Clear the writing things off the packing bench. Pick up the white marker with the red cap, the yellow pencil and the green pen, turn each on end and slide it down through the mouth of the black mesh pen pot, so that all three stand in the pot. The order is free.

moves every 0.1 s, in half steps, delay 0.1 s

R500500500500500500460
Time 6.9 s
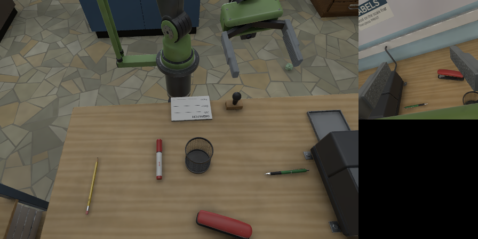C559 R539575320513521403401511489104

R489510496502502503460
R475524486509506508460
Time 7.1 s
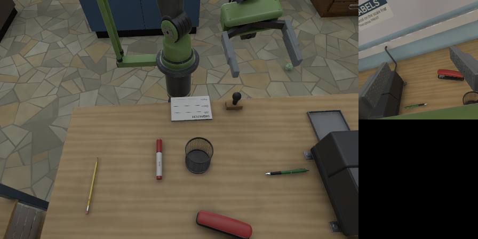C559 R539575320513521403401511489099

R448548477518512517460
R425572469527518523470
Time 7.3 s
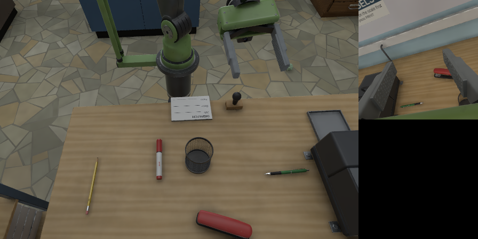C559 R536578318510525404401508492073

R405590469535520527500
R398598476538518524500
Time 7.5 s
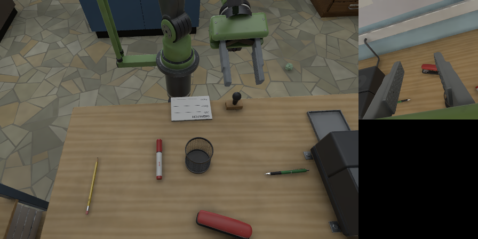C559 R528586315501535406400500499050

R395600486541516522500
R394602494542514516500
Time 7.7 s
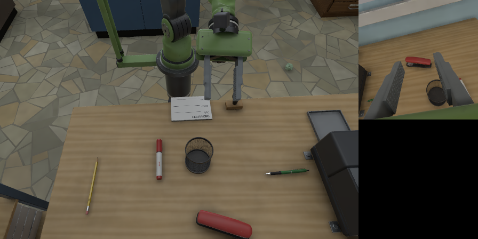C559 R518595313493547412400492504050

R395600503541512512500
R397602512540510507500
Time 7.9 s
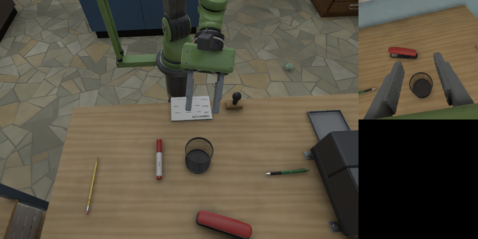C559 R507605312487558420401486507050

R403602520540508503500
R407602526538506497500
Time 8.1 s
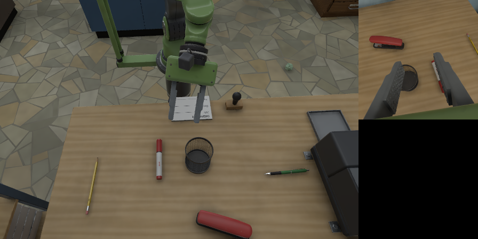C559 R497615314483568429402483507050

R412604533533502491500
R420606537528500487500
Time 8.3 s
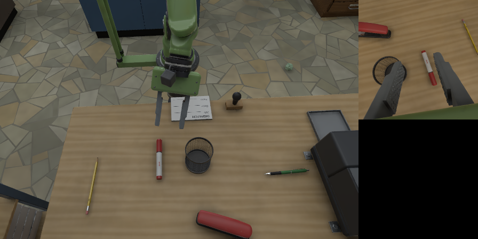C559 R489625316483577438402484507050

R442602536523498488500
R467594527519494488500
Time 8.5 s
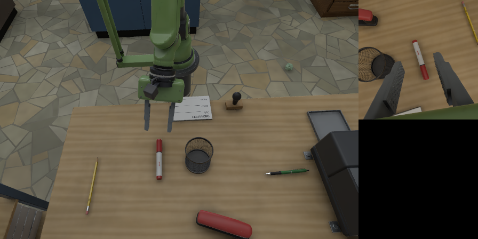C559 R481636320487582445401488505050

R484590522517492490500
R495586516517494492500
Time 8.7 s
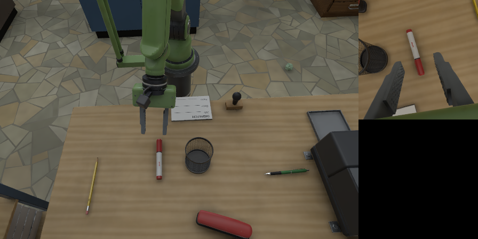C559 R478645322492587450400493502050

R503582510516496495500
R506568505513498498500
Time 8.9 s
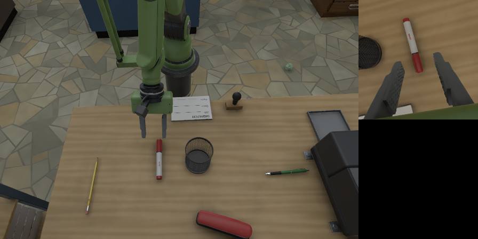C559 R478653324496590456400495500050

R505552504512498499500
R504530502
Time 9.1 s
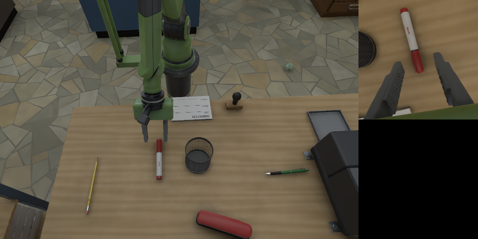C559 R478658324497591459400496499050

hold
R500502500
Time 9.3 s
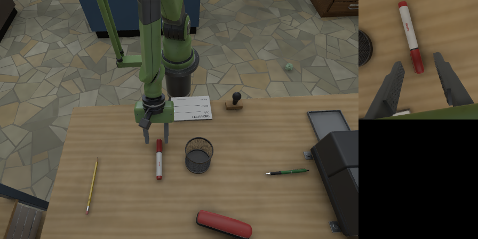C559 R479662324497592462400496498050

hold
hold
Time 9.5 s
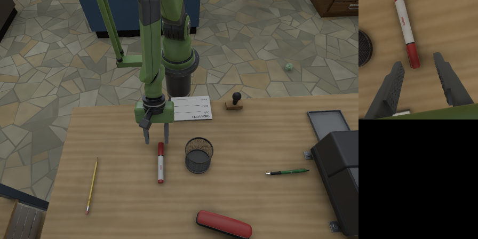C559 R479662324497592462400496498050

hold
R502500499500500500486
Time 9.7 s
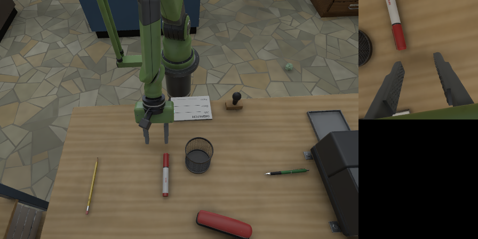C559 R479662324497592462400496498050

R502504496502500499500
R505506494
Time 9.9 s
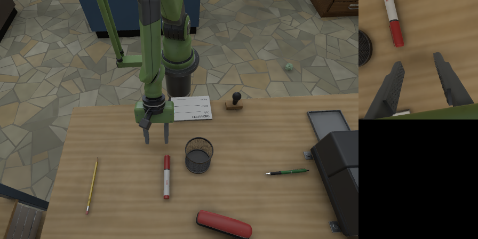C559 R479662324497592462400496498050

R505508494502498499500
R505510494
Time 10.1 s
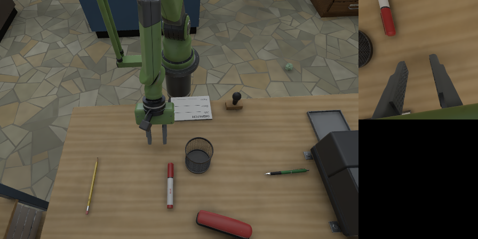C559 R479663324498593462400497498036

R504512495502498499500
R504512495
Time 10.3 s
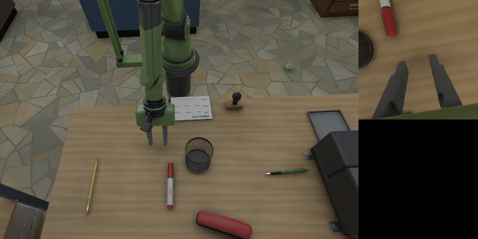C559 R480664323498593463400497498036

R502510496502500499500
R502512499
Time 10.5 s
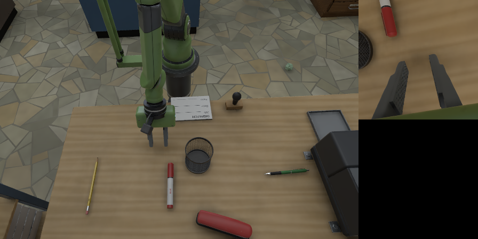C559 R480665323499593463400497497036

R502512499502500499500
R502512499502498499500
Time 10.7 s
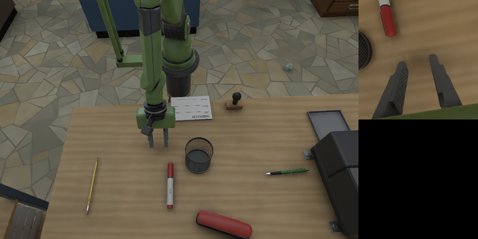C559 R480666323499593464400498497036

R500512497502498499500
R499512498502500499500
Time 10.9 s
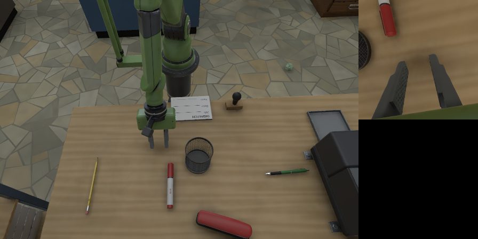C559 R480667322500593464400498496036

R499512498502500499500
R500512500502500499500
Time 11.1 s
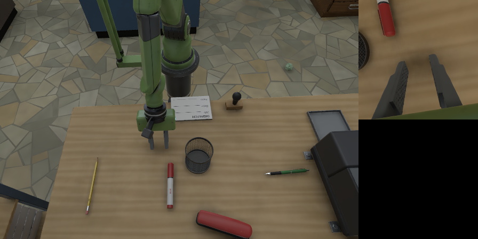C559 R480668322500594465400499496036

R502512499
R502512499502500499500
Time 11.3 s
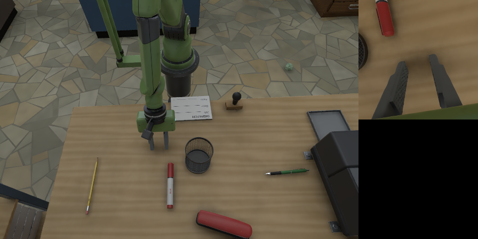C559 R480670322500594465400499496036

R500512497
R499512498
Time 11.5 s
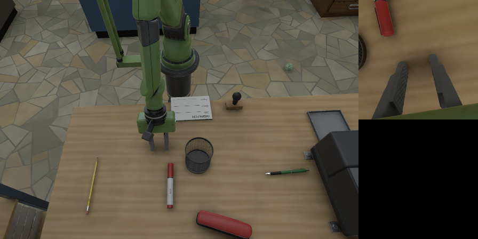C559 R481671322501594466400499496036

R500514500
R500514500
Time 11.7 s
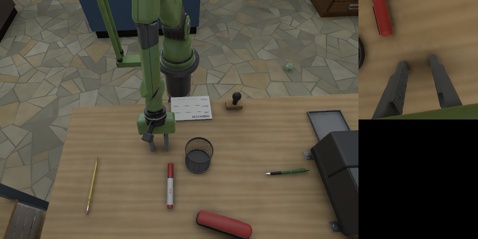C559 R480672322501594466400500496036

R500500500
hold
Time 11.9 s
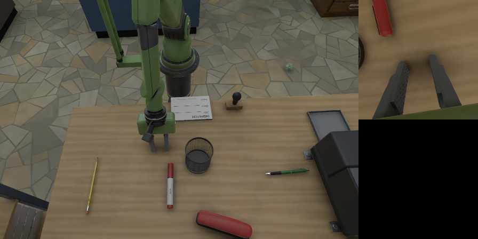C559 R481672322501594465400500496035

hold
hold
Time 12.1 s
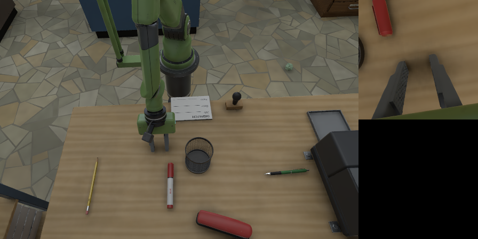C559 R481672322501594466400500496036

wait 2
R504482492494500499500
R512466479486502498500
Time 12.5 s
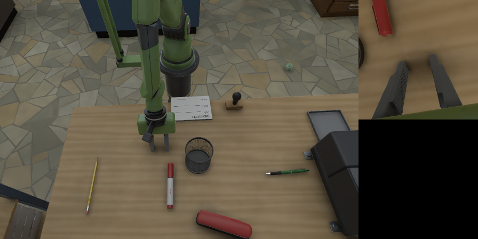C559 R481672322501594466400500496036

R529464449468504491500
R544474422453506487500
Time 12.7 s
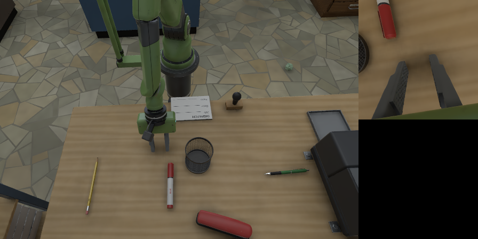C559 R481669320501593462400500497036

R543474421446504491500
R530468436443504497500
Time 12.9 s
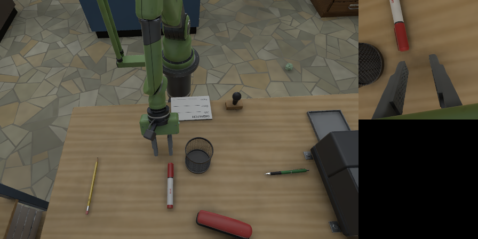C559 R486667313504586449400504498036

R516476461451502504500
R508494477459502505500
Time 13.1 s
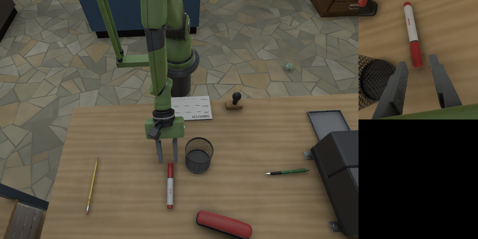C559 R489664306505575434400505499036

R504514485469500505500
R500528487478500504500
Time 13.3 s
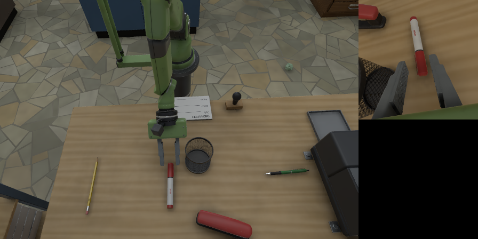C559 R490663304503567426400503499036

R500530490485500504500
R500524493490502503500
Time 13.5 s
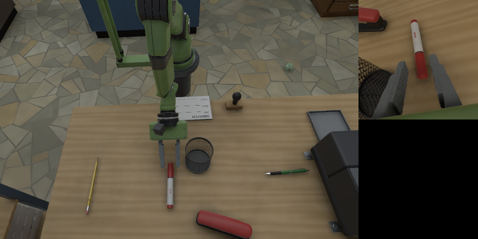C559 R490665303502559419400502499036

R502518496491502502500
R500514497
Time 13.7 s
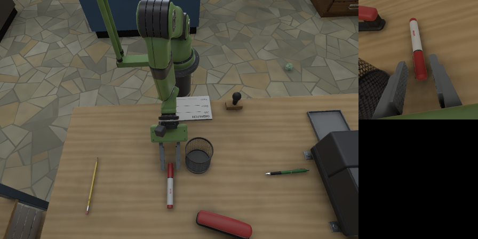C559 R490668302501556417400500500036

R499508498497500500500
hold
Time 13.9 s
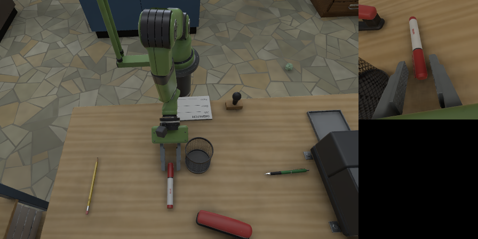C559 R490670302500554416400500500036

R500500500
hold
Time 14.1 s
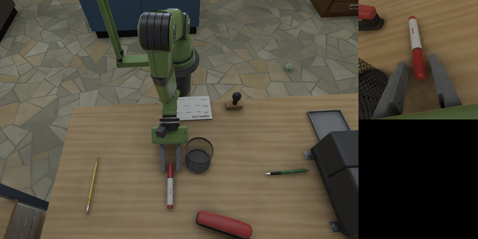C559 R490670302500553415400500500036

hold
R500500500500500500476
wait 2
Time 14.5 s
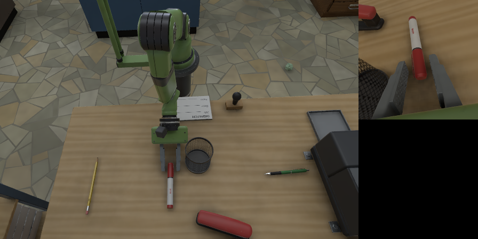C559 R490670302500553415400500500036

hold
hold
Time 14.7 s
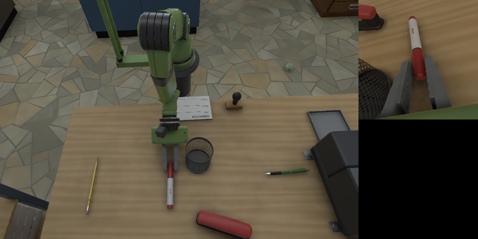C559 R490670302500553415400500500022

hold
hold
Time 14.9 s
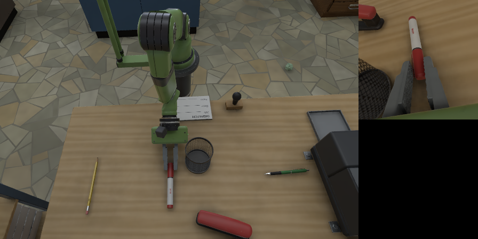C559 R490670302500553415400500500019

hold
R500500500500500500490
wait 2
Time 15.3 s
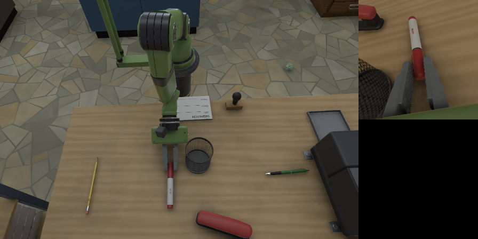C559 R490670302500553415400500500019

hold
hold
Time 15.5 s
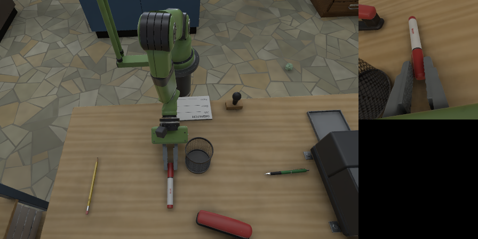C559 R490670302500553415400500500019

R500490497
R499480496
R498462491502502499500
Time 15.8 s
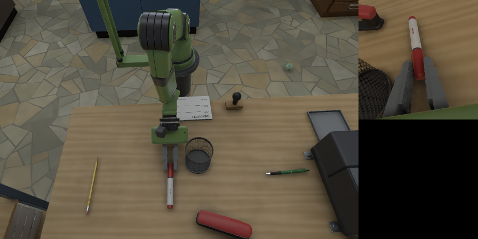C559 R490669301500553415400500500019

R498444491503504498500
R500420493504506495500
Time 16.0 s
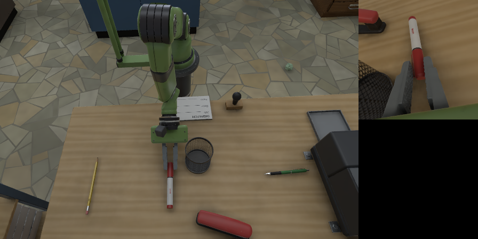C559 R490666301500554416400501500019

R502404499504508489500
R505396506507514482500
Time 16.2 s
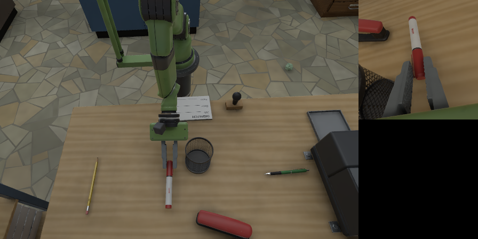C559 R490659300499555416400502502019

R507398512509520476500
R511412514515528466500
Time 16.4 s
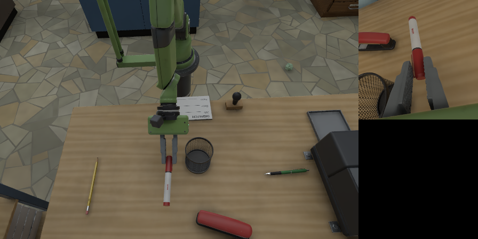C559 R490649300499556417400507506019

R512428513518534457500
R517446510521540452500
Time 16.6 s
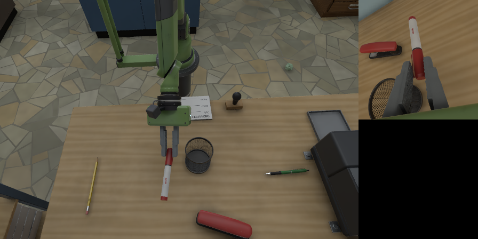C559 R491640302498560420403517515019

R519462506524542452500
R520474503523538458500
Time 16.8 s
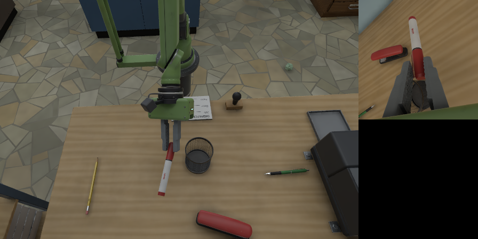C559 R492634303498566425409531529019

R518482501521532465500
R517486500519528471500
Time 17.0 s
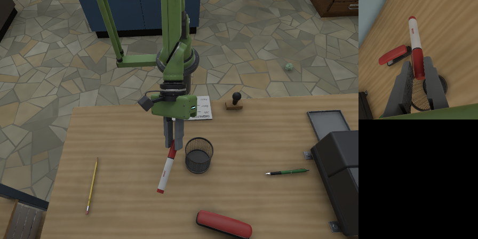C559 R494631303499572431420541544019

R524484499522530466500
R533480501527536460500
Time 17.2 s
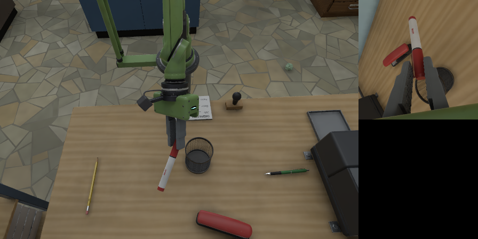C559 R496629303500576435429545554019

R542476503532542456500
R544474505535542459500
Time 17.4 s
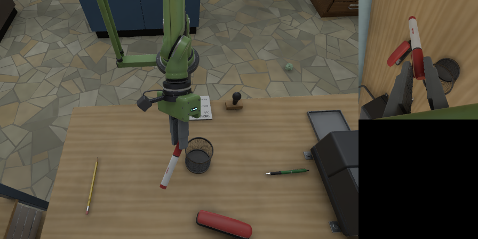C559 R499627303503582442443549566019

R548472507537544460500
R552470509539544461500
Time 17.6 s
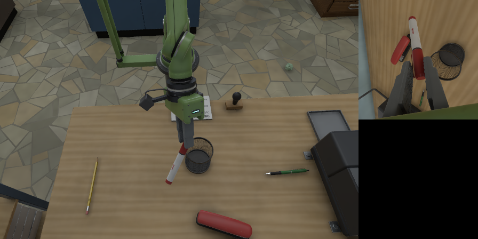C559 R503625303507587451460547579019

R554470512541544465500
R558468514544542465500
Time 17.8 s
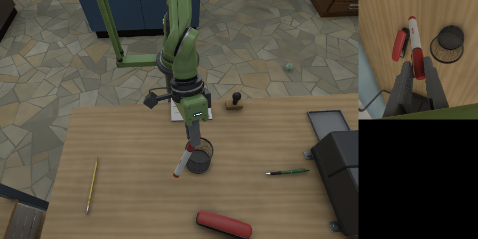C559 R508622304512591461478540589019

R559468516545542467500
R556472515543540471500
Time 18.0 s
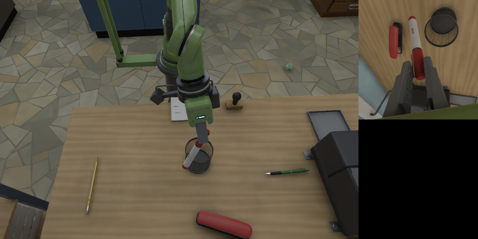C559 R513619305518594473496529596019

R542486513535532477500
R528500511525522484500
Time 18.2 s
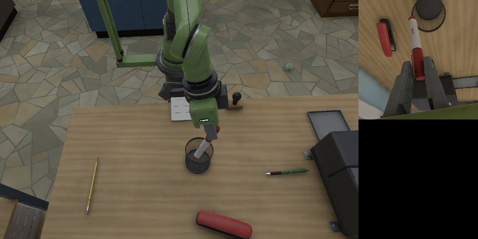C559 R519615307524596484512514598019

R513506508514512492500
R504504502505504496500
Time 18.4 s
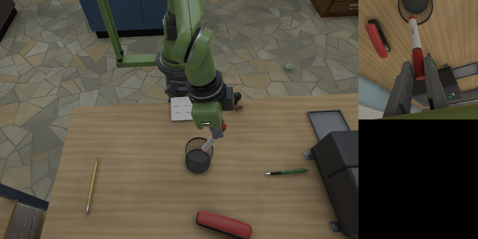C559 R522615308529595490521503598019

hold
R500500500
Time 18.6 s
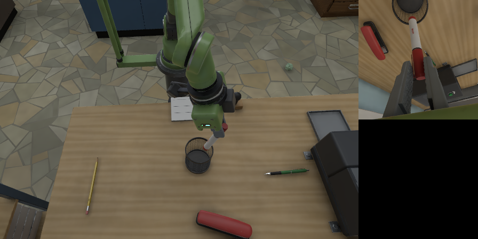C559 R523616308530595492523501597019

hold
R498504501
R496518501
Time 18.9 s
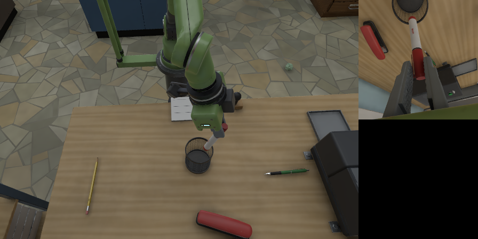C559 R523616308531595492523501597019

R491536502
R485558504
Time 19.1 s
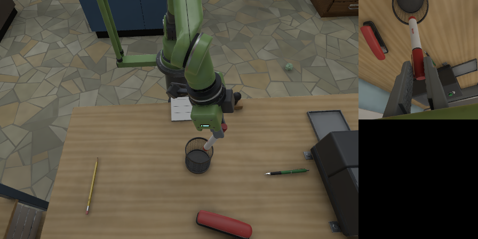C559 R522617308531595492523501597019

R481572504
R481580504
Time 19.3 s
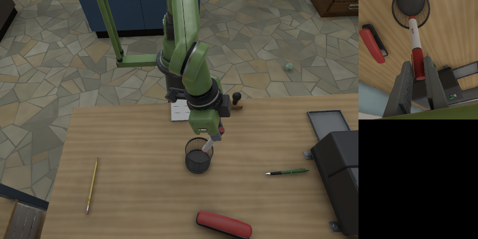C559 R521622309531595492523501597019

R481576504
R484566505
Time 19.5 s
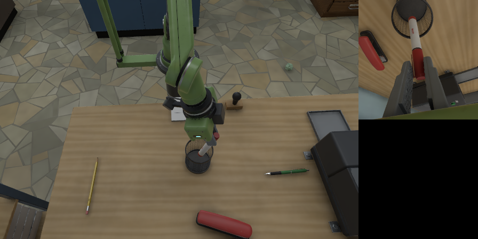C559 R519630309531595492523501597019

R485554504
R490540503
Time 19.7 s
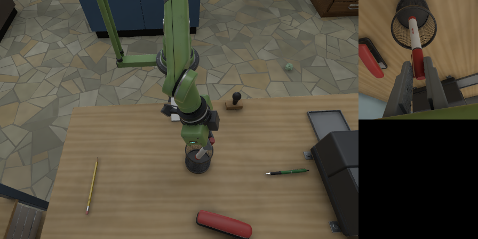C559 R518637310531595492523501597019

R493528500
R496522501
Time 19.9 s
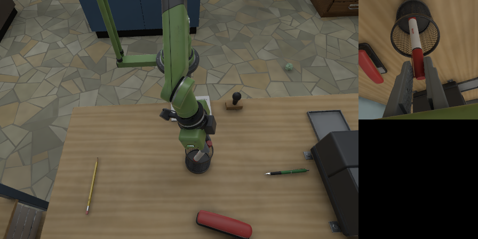C559 R517641310531595492523501597019

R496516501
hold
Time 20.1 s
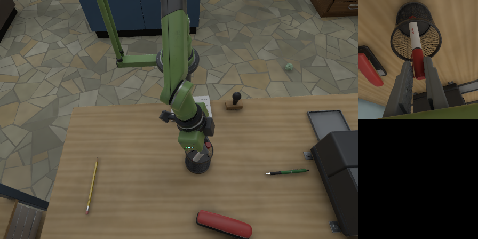C559 R516643310531595492523501597019

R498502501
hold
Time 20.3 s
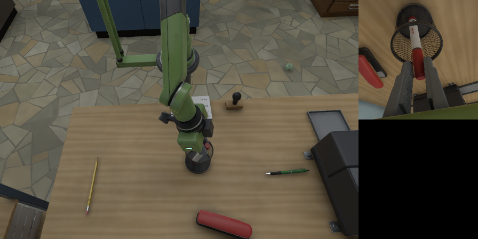C559 R516644310531595492523501597019

hold
R502500499500500500515
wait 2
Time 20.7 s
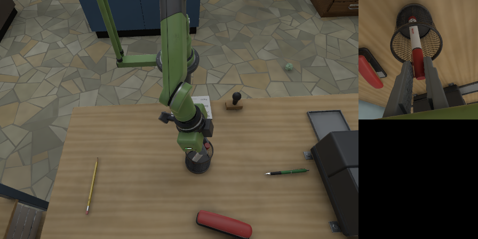C559 R516644310531595492523501597019

hold
hold
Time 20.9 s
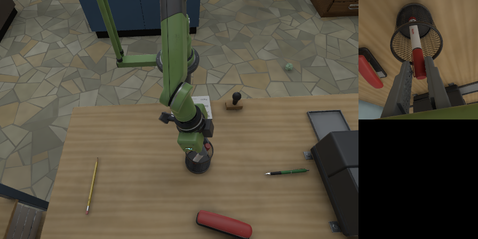C559 R516644310531595492523501597027

hold
hold
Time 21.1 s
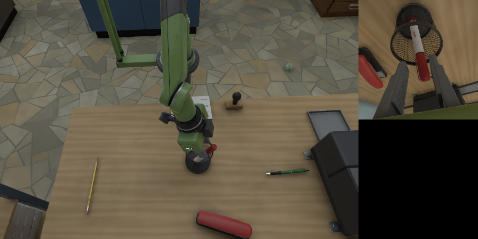C559 R516644310531595492523501597034

hold
R496482501502500499485
R487466500503504498500
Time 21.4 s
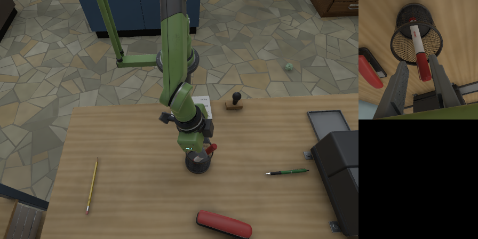C559 R516644310531595492523501597034

R457460499507518492500
R428472501510534487500
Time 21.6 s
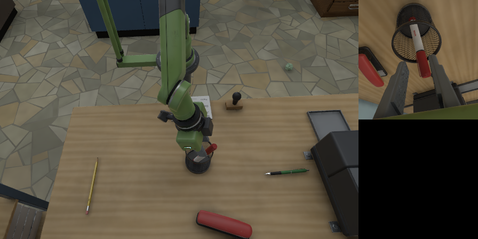C559 R515641310531595493523500597032

R403502497511550484500
R394532491508560484500
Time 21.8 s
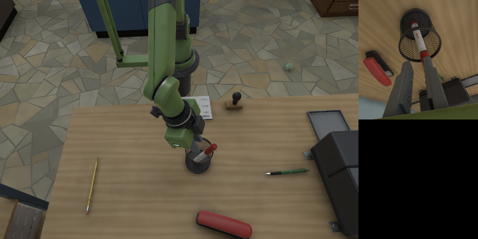C559 R508638310534594492533496594019

R386556487504564485500
R385558486500562487500
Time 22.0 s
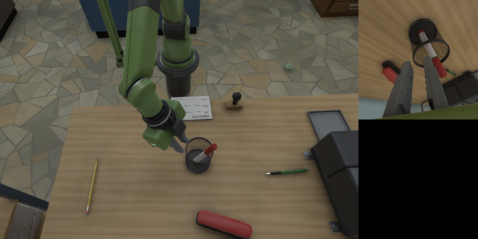C559 R498641309538592488551490586019

R381556484497562492500
R376552485495562496500
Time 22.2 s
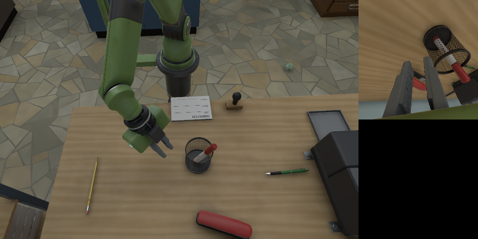C559 R487646308539590480567487573019

R374544489493558500500
R371540491491556504500
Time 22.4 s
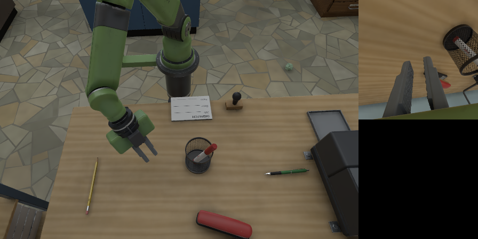C559 R475652306535589471581487557019

R368534493492554509500
R366534497491554512500
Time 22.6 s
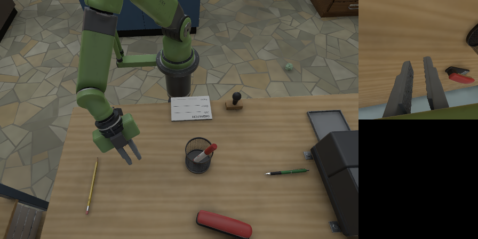C559 R462655305529588462590488541019

R371530501491548512500
R384532504492542513500
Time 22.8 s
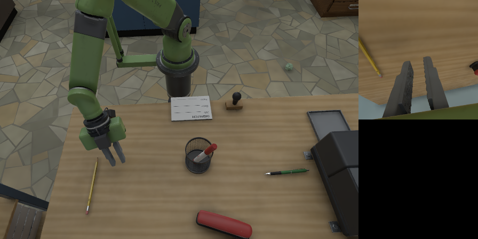C559 R449659305518588456597492524019

R410536502496532511500
R434542499497522510500
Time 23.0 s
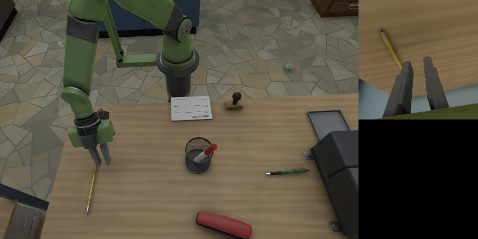C559 R438662306508587451599496510019

R466540495499512506500
R488536494
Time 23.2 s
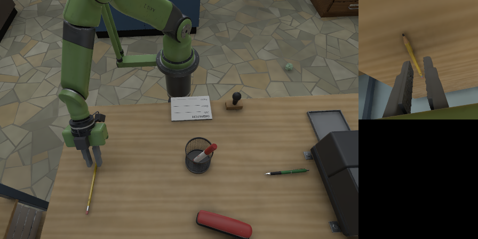C559 R430666306502587450600499502019

R499528496
R502522496
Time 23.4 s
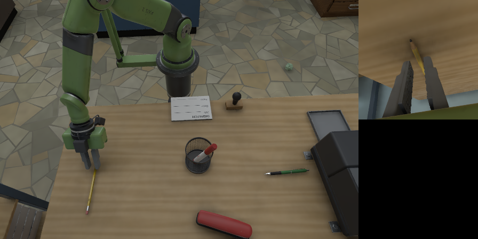C559 R429670305500587450600500499019

R500512497
hold
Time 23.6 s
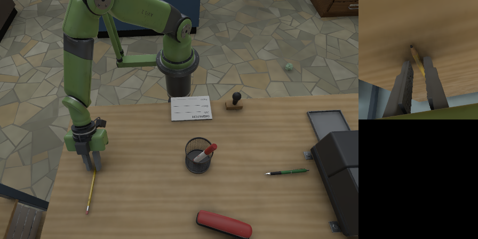C559 R429672305499587450600500499019

hold
R500504497500500500491
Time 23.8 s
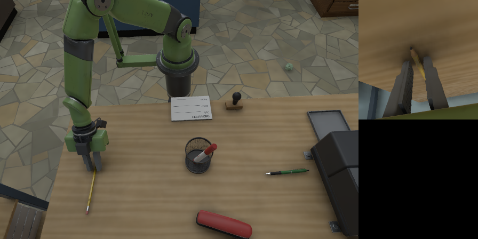C559 R429672305500587450600500499019

R500504497500500500491
R500504497500500500491
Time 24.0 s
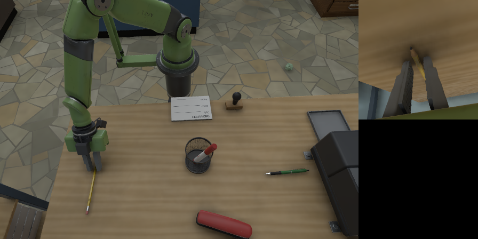C559 R429672305500587450600500499017

R499502498498500501494
hold
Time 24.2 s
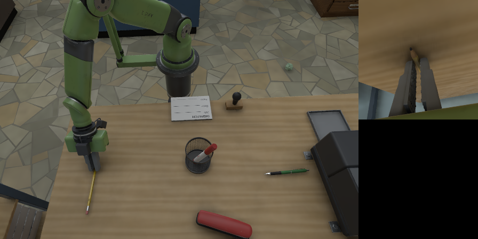C559 R429673305500587450600500499009

hold
hold
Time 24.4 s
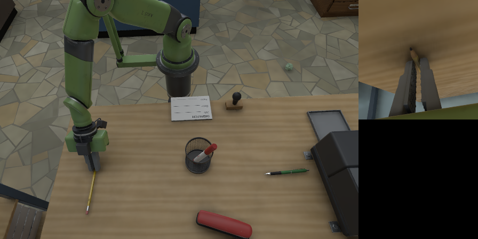C559 R429673305499586450600500499007

R500500500500500500497
hold
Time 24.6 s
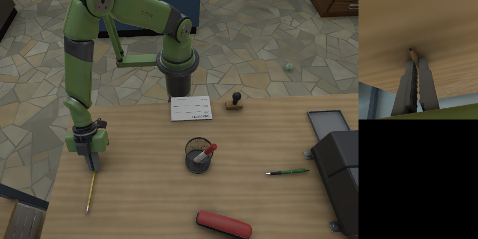C559 R429673305499586450600500499006

hold
hold
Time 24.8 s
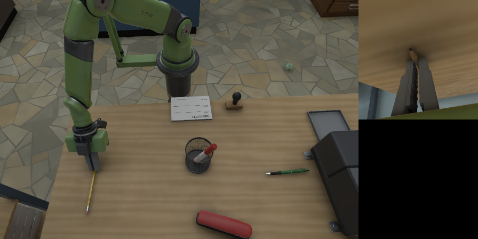C559 R429673305499586450600500499006

hold
R500488497
R502476496497500500500
R506454495495502496500
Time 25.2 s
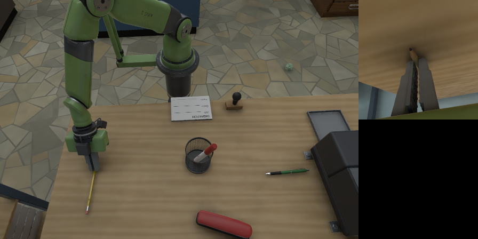C559 R429672305499586450600500499006

R518438497494506492500
R542422499495516479500
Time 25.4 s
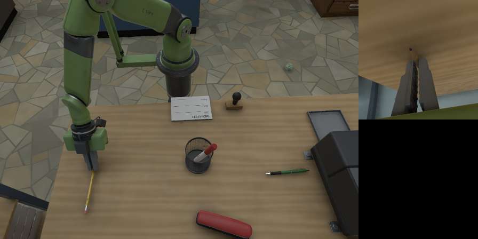C559 R429669304500586448600500499006

R568414502495526466500
R590420503499536456500
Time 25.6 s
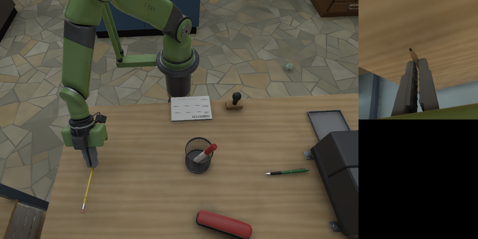C559 R431663304501585447600497497006

R598434505505540449500
R602448504509540446500
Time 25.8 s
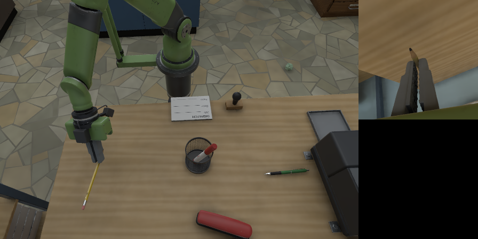C559 R441653304507583445597481483006

R598456502514540445500
R597460500517540445500
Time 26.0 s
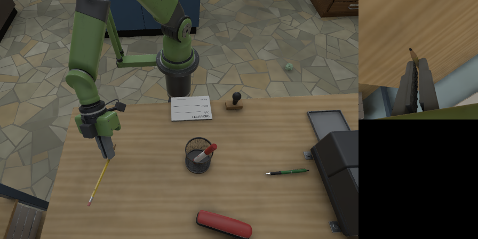C559 R451647305515583446588464470006

R594462500518542447500
R592460499521542447500
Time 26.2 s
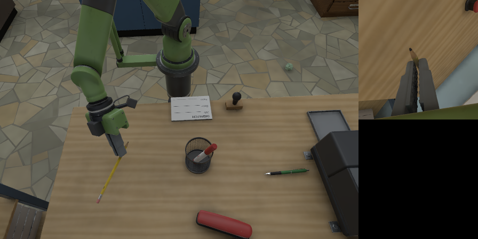C559 R460643305523582448576452456006

R590458498523542448500
R588456494527540450500
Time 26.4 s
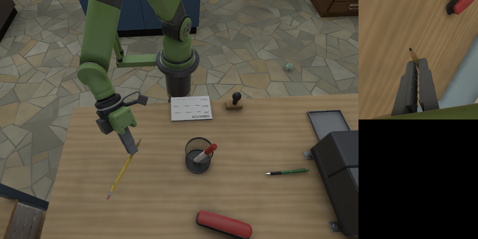C559 R469640305530581449559443443006

R590454493529540451500
R588450492533542453500
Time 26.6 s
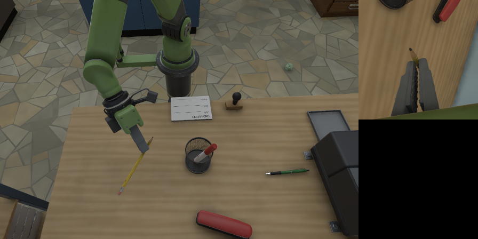C559 R478635304536580452541440431006

R587448493534542455500
R587444490535540457500
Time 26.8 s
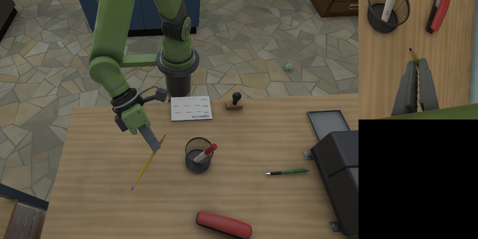C559 R487631304542579455521443421006

R589438489537540455500
R590432488538540457500
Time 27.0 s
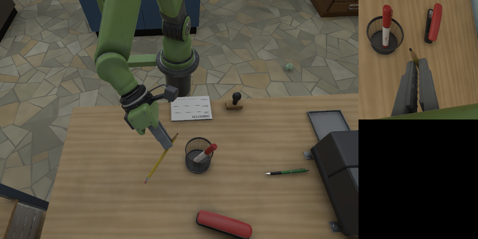C559 R493627303546578457507449414006

R592428486540540460500
R592424486541538462500
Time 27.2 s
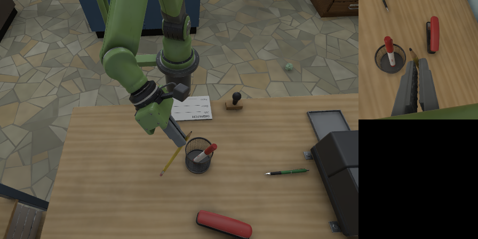C559 R502620302552576460488460409006

R589426486540536463500
R567448490531528472500
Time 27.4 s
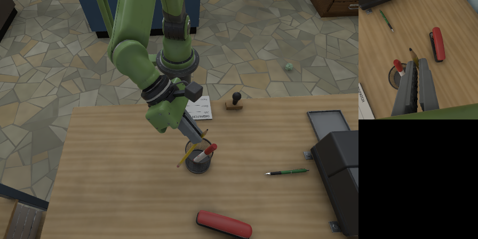C559 R513611300558573464468480407006

R545474494520520480500
R522494499510510490500
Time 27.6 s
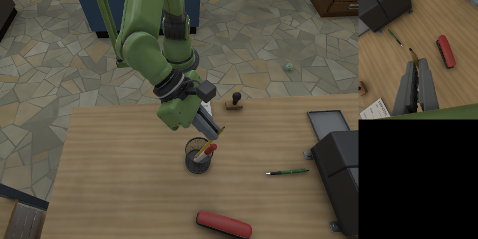C559 R521605299562571466457494410006

R507500500
hold
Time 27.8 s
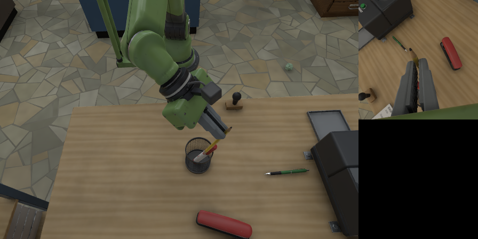C559 R523604299563570467453500412006

hold
R498510504500494500500
R499524508500490500500
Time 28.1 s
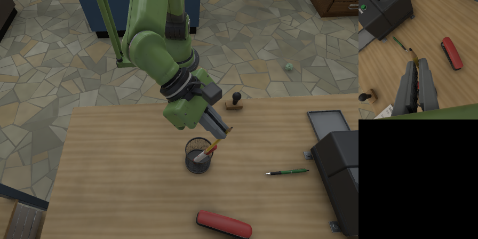C559 R523604299563570467453500412006

R494548512500488500500
R488566514500490500500
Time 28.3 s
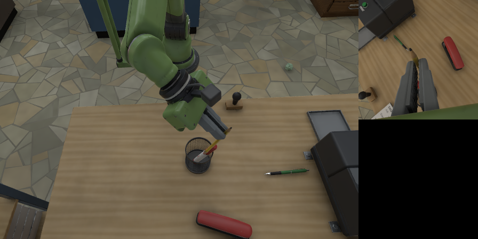C559 R523606300564570469456500410006

R484578512
R483580510500496500500
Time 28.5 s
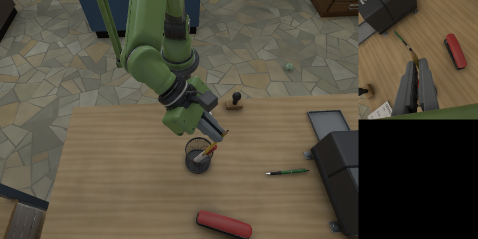C559 R522612301565570471459500409006

R482580509
R482576509
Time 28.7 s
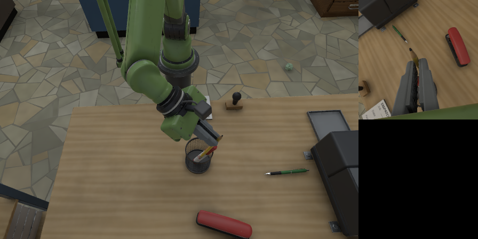C559 R521620302566570472461500408006

R485566506
R486556505
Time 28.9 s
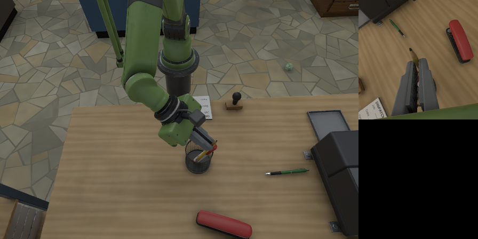C559 R519628303566570472461500408006

R488542504
R492530503
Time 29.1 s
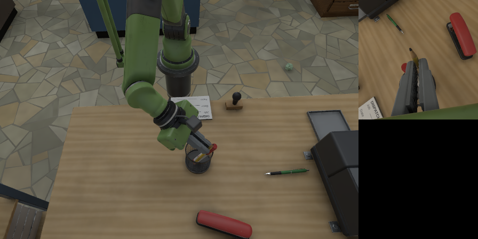C559 R518634303566570472461500408006

R497522502
R497520502
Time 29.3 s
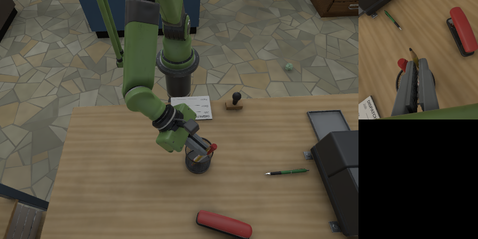C559 R517637304566570472461500408006

hold
hold
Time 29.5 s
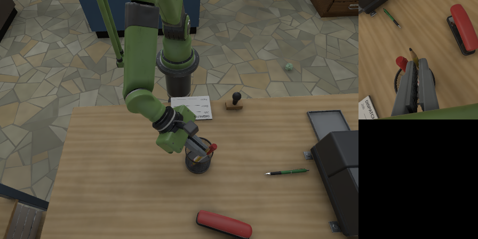C559 R517639304566570472461500408006

hold
R500500500500500500522
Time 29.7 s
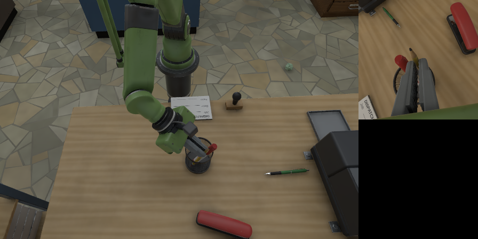C559 R516639304566570472461500408006

hold
hold
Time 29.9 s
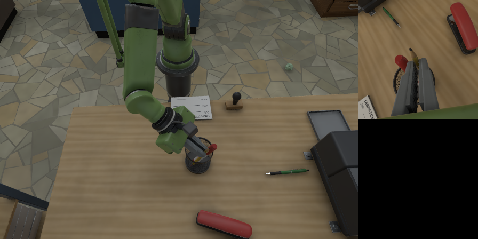C559 R516639304566570472461500408008

hold
hold
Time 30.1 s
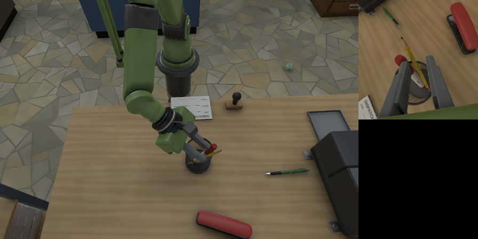C559 R516639304566570472461500408028

hold
hold
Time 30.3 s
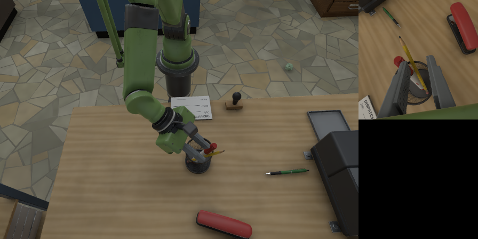C559 R516639304566570472461500408028

hold
hold
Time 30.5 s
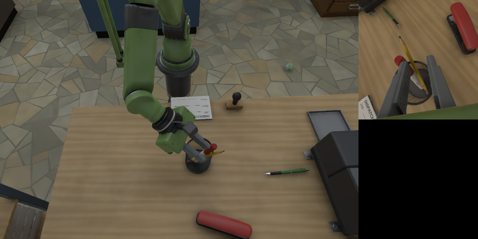C559 R516639304566570472461500408028

R500482500498498501494
R504464499498494501500
R535448497500484503500
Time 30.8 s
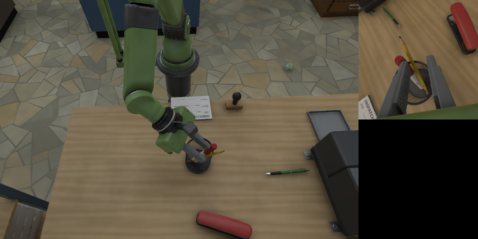C559 R516639304566570472461500408028

R570448493499474506500
R603464491501468512500
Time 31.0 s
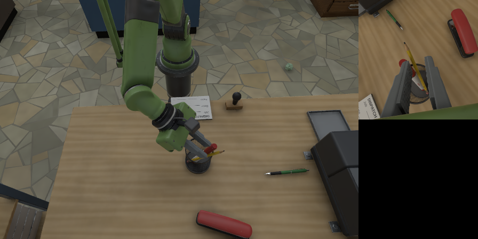C559 R518634304566570475465500406022

R616490491502466513500
R621516492504468515500
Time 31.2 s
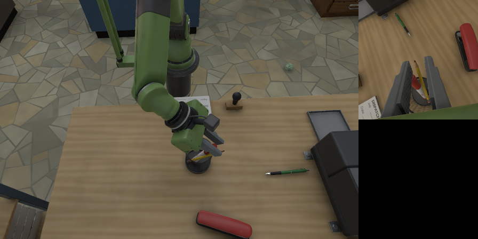C559 R528629303566573482476498403022

R618534492501472514500
R612552494501476514500
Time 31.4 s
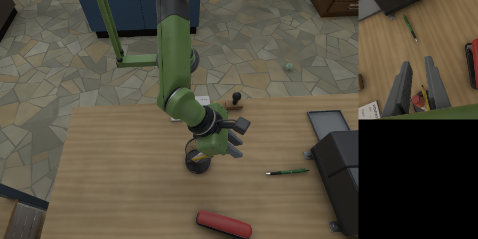C559 R540630302564576490487499401022

R604568495501478514500
R592584496501482514500
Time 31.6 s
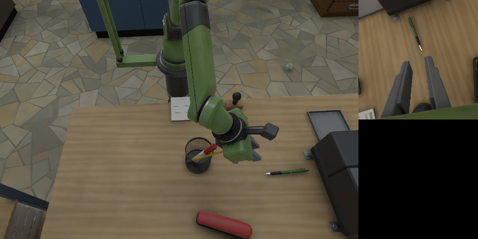C559 R551635301560580496495498400022

R576596496500486513500
R559602496501490512500
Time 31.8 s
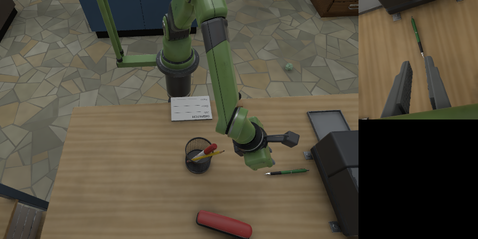C559 R560643301556583500502499400022

R540602497502494509500
R526592498500498507500
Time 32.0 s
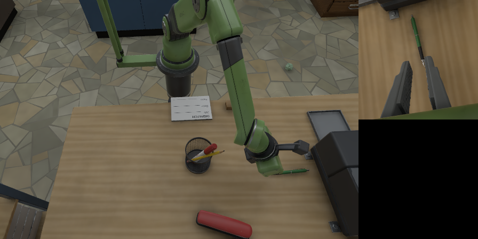C559 R566650301553584502506499400022

R514576499
R507556500
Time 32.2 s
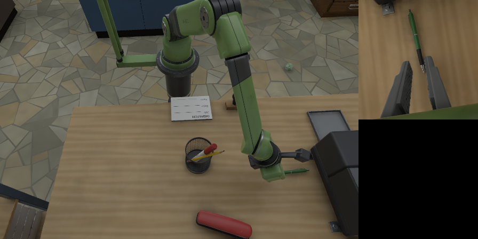C559 R570662301550586504508500400022

R506538501500500500500
R504528502
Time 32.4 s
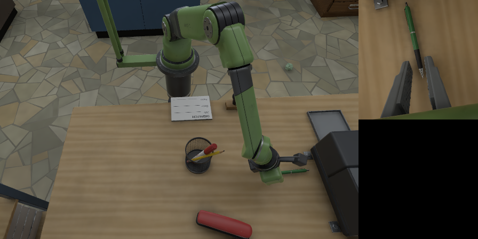C559 R571668301550587504508500400022

R503522500
R502514499
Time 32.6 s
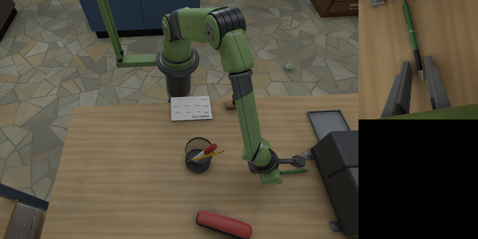C559 R571671301550587504508500400022

hold
hold
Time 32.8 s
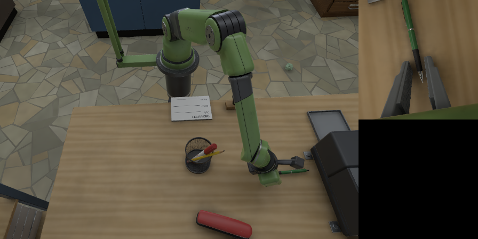C559 R571672301550587504508500400022

hold
R500502500500500500486
hold
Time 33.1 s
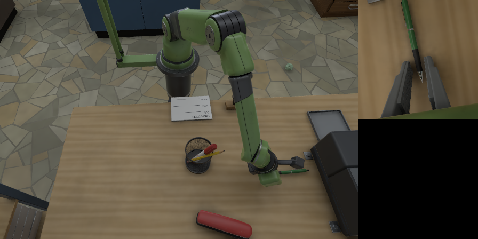C559 R571672301550587504508500400021

hold
hold
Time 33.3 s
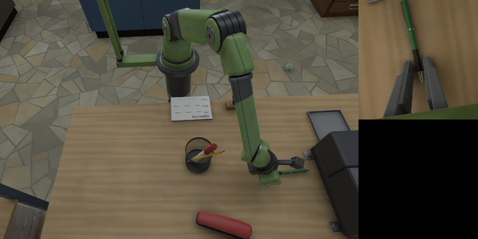C559 R571673301550587504508500400012

hold
R500500500500500500497
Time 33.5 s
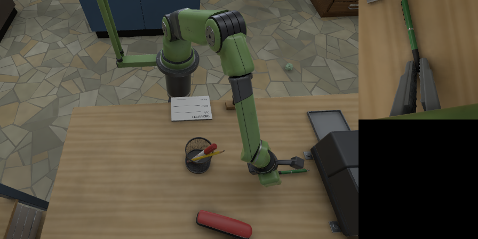C559 R571673301550587504508500400008

hold
hold
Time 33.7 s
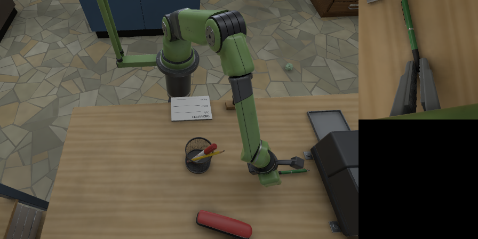C559 R571673301550587504508500400008

R502488499
R502474499500498500500
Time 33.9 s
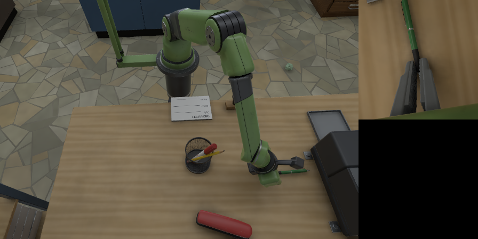C559 R571673301550587504508500400008

R498448497497496502500
R490428497494494505500
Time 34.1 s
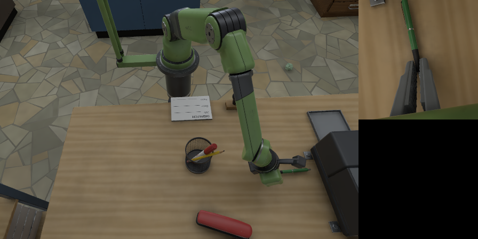C559 R572670301550587504508500400008

R476404501486490511500
R459388505480484517500
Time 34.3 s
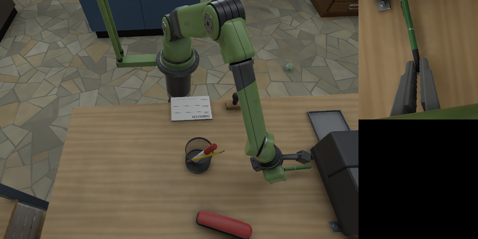C559 R571664300548587503510498400008

R439380508475480526500
R423382510469480533500
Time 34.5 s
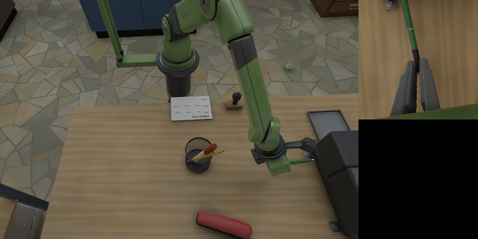C559 R567653301544590500515492401008

R408390514466478538500
R399396515467478542500
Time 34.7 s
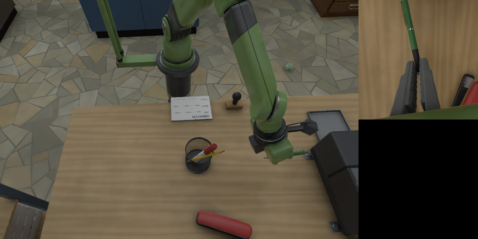C559 R558639302532594491525482405008

R391404514467480547500
R382408513468482551500
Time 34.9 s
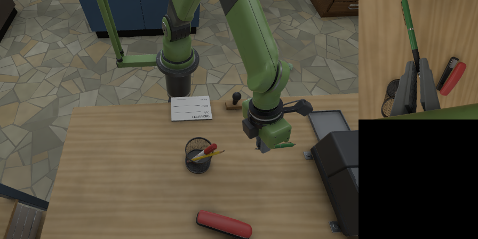C559 R548629303519596482535476409008

R375414513471484554500
R368418513474486559500
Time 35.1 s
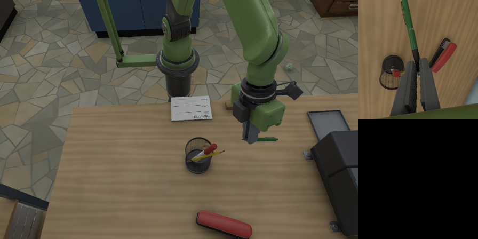C559 R537620305505596472544473415008

R360424512478492564500
R359432508481498569500
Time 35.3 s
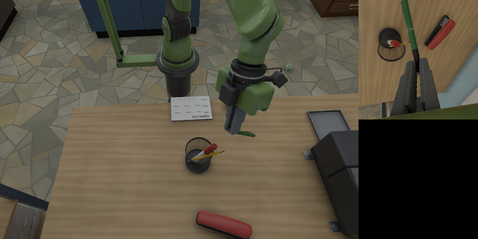C559 R524612306488592463553475419008

R364448504488508571500
R381468501494514566500
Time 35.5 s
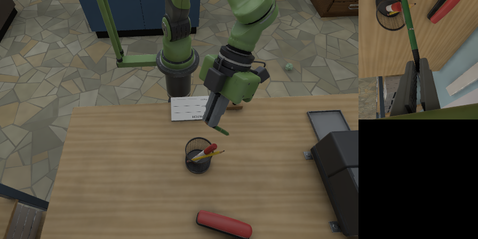C559 R513607307473587459557480420008

R415498503499516553500
R452518503501512534500
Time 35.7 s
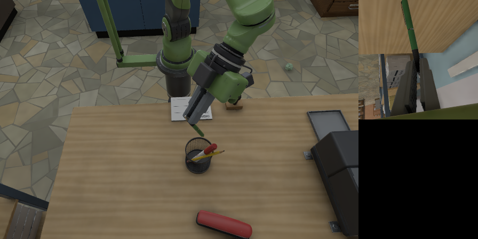C559 R499603307448575459556494418008

R481522502502508519500
hold
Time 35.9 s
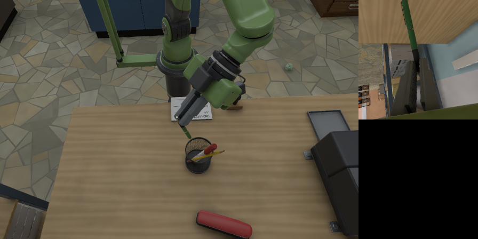C559 R495605307440570461554499416008

hold
hold
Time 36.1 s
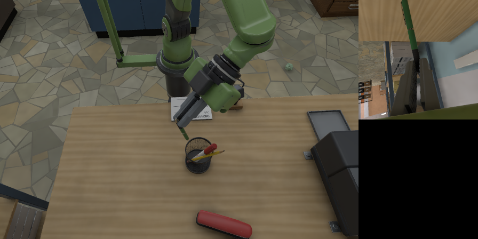C559 R495606307438569462553500415008

R502516503
R506532505
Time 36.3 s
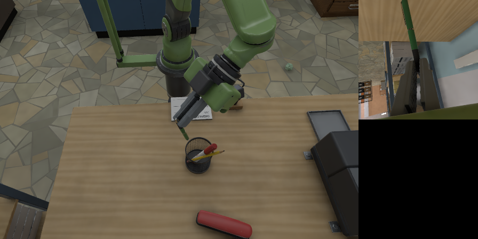C559 R495606307438569462553500415008

R512556509
R516572508
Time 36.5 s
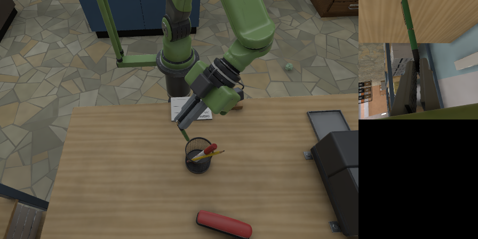C559 R496610308438569462552500415008

R517582510
R518584511
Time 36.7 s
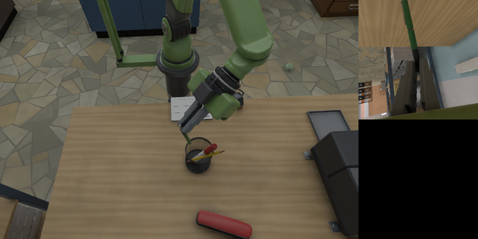C559 R497617309438569462553501415008

R520584513
R518582511
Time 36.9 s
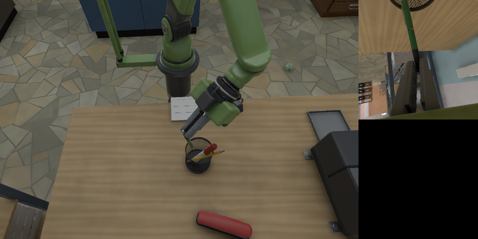C559 R499625310438569462553501415008

R516574511
R513562508
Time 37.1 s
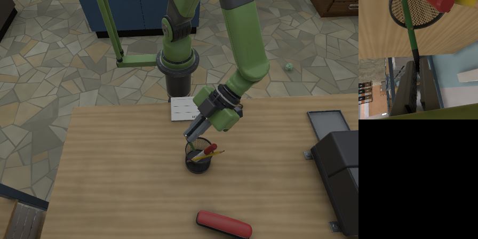C559 R501634311438569462552501415008

R509548506
R508534504
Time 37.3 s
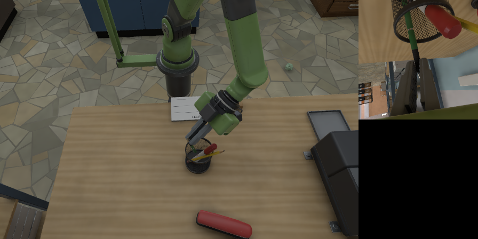C559 R502639312438569462553501415008

R505524504
R505520504
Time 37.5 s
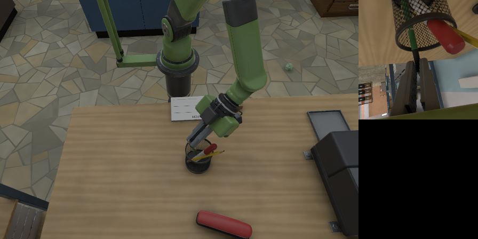C559 R503642312438569462553500415008

hold
hold
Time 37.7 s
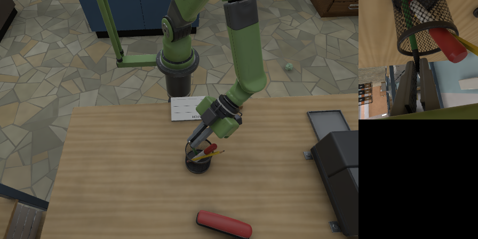C559 R503644312438569462553500415008

R500500500
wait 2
R500500500500500500526
hold
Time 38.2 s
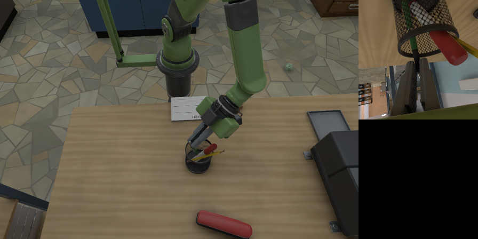C559 R503644312438569462553500415008

hold
hold
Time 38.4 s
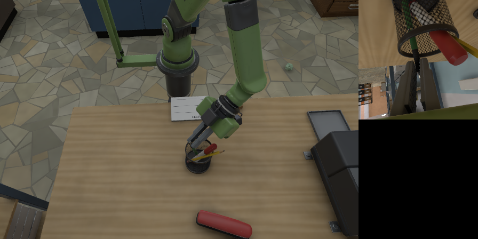C559 R503644312438569462553500415012

hold
hold
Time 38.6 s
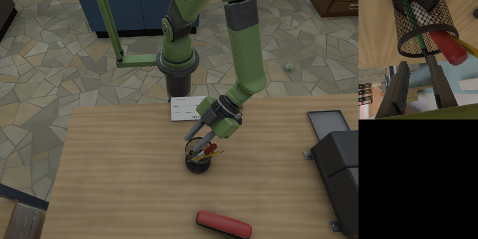C559 R503644312438569462553500415030

hold
hold
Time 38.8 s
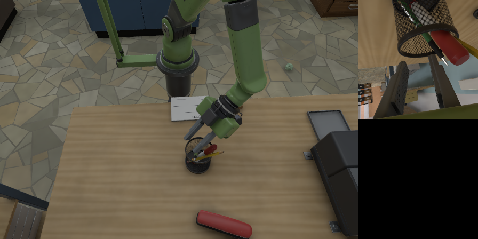C559 R503644312438569462553500415034

R507482502
R516460505
R528424511498500501500
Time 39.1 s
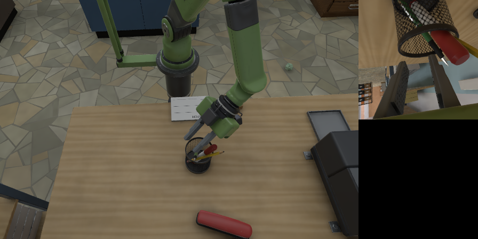C559 R503644313438569462553501415034

R536396515
R538378521
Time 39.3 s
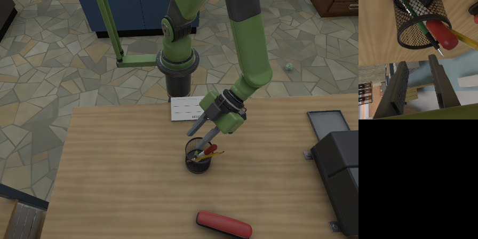C559 R506637313438569462553500415034

R536382525
R527408523502500499500
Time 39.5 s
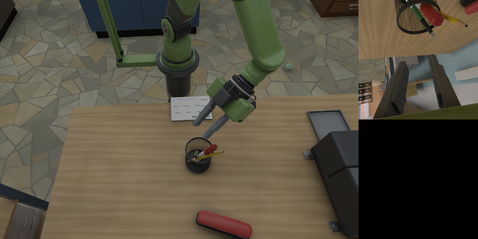C559 R510625315438568461553500415034

R518436517
R507468510
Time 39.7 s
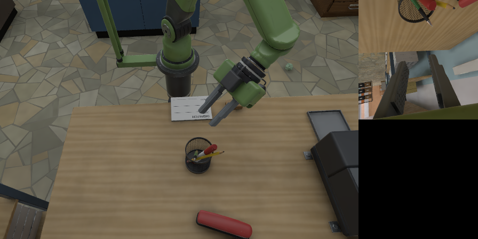C559 R513615318438569462553500415034

hold
R500498500
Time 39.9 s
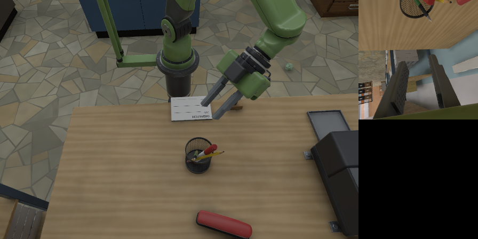C559 R514611319439569462553500415034

hold
hold
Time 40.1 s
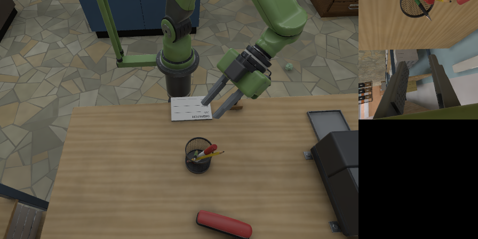C559 R514611319438569462553500415034

hold
hold
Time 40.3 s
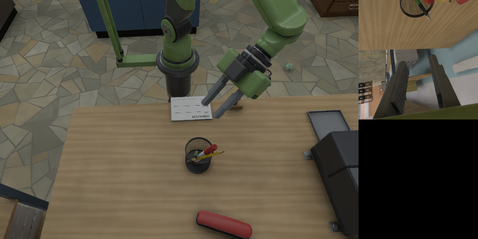C559 R514611319438569462553500415034

hold
hold
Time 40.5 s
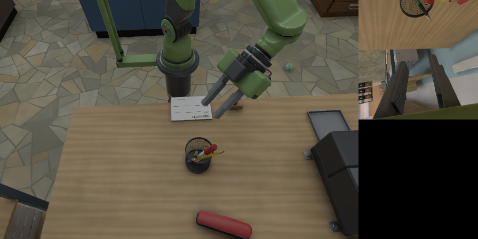C559 R514611319438569462553500415034

hold
hold
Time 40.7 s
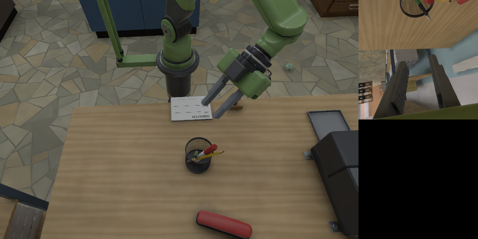C559 R514611319438569462553500415034

done
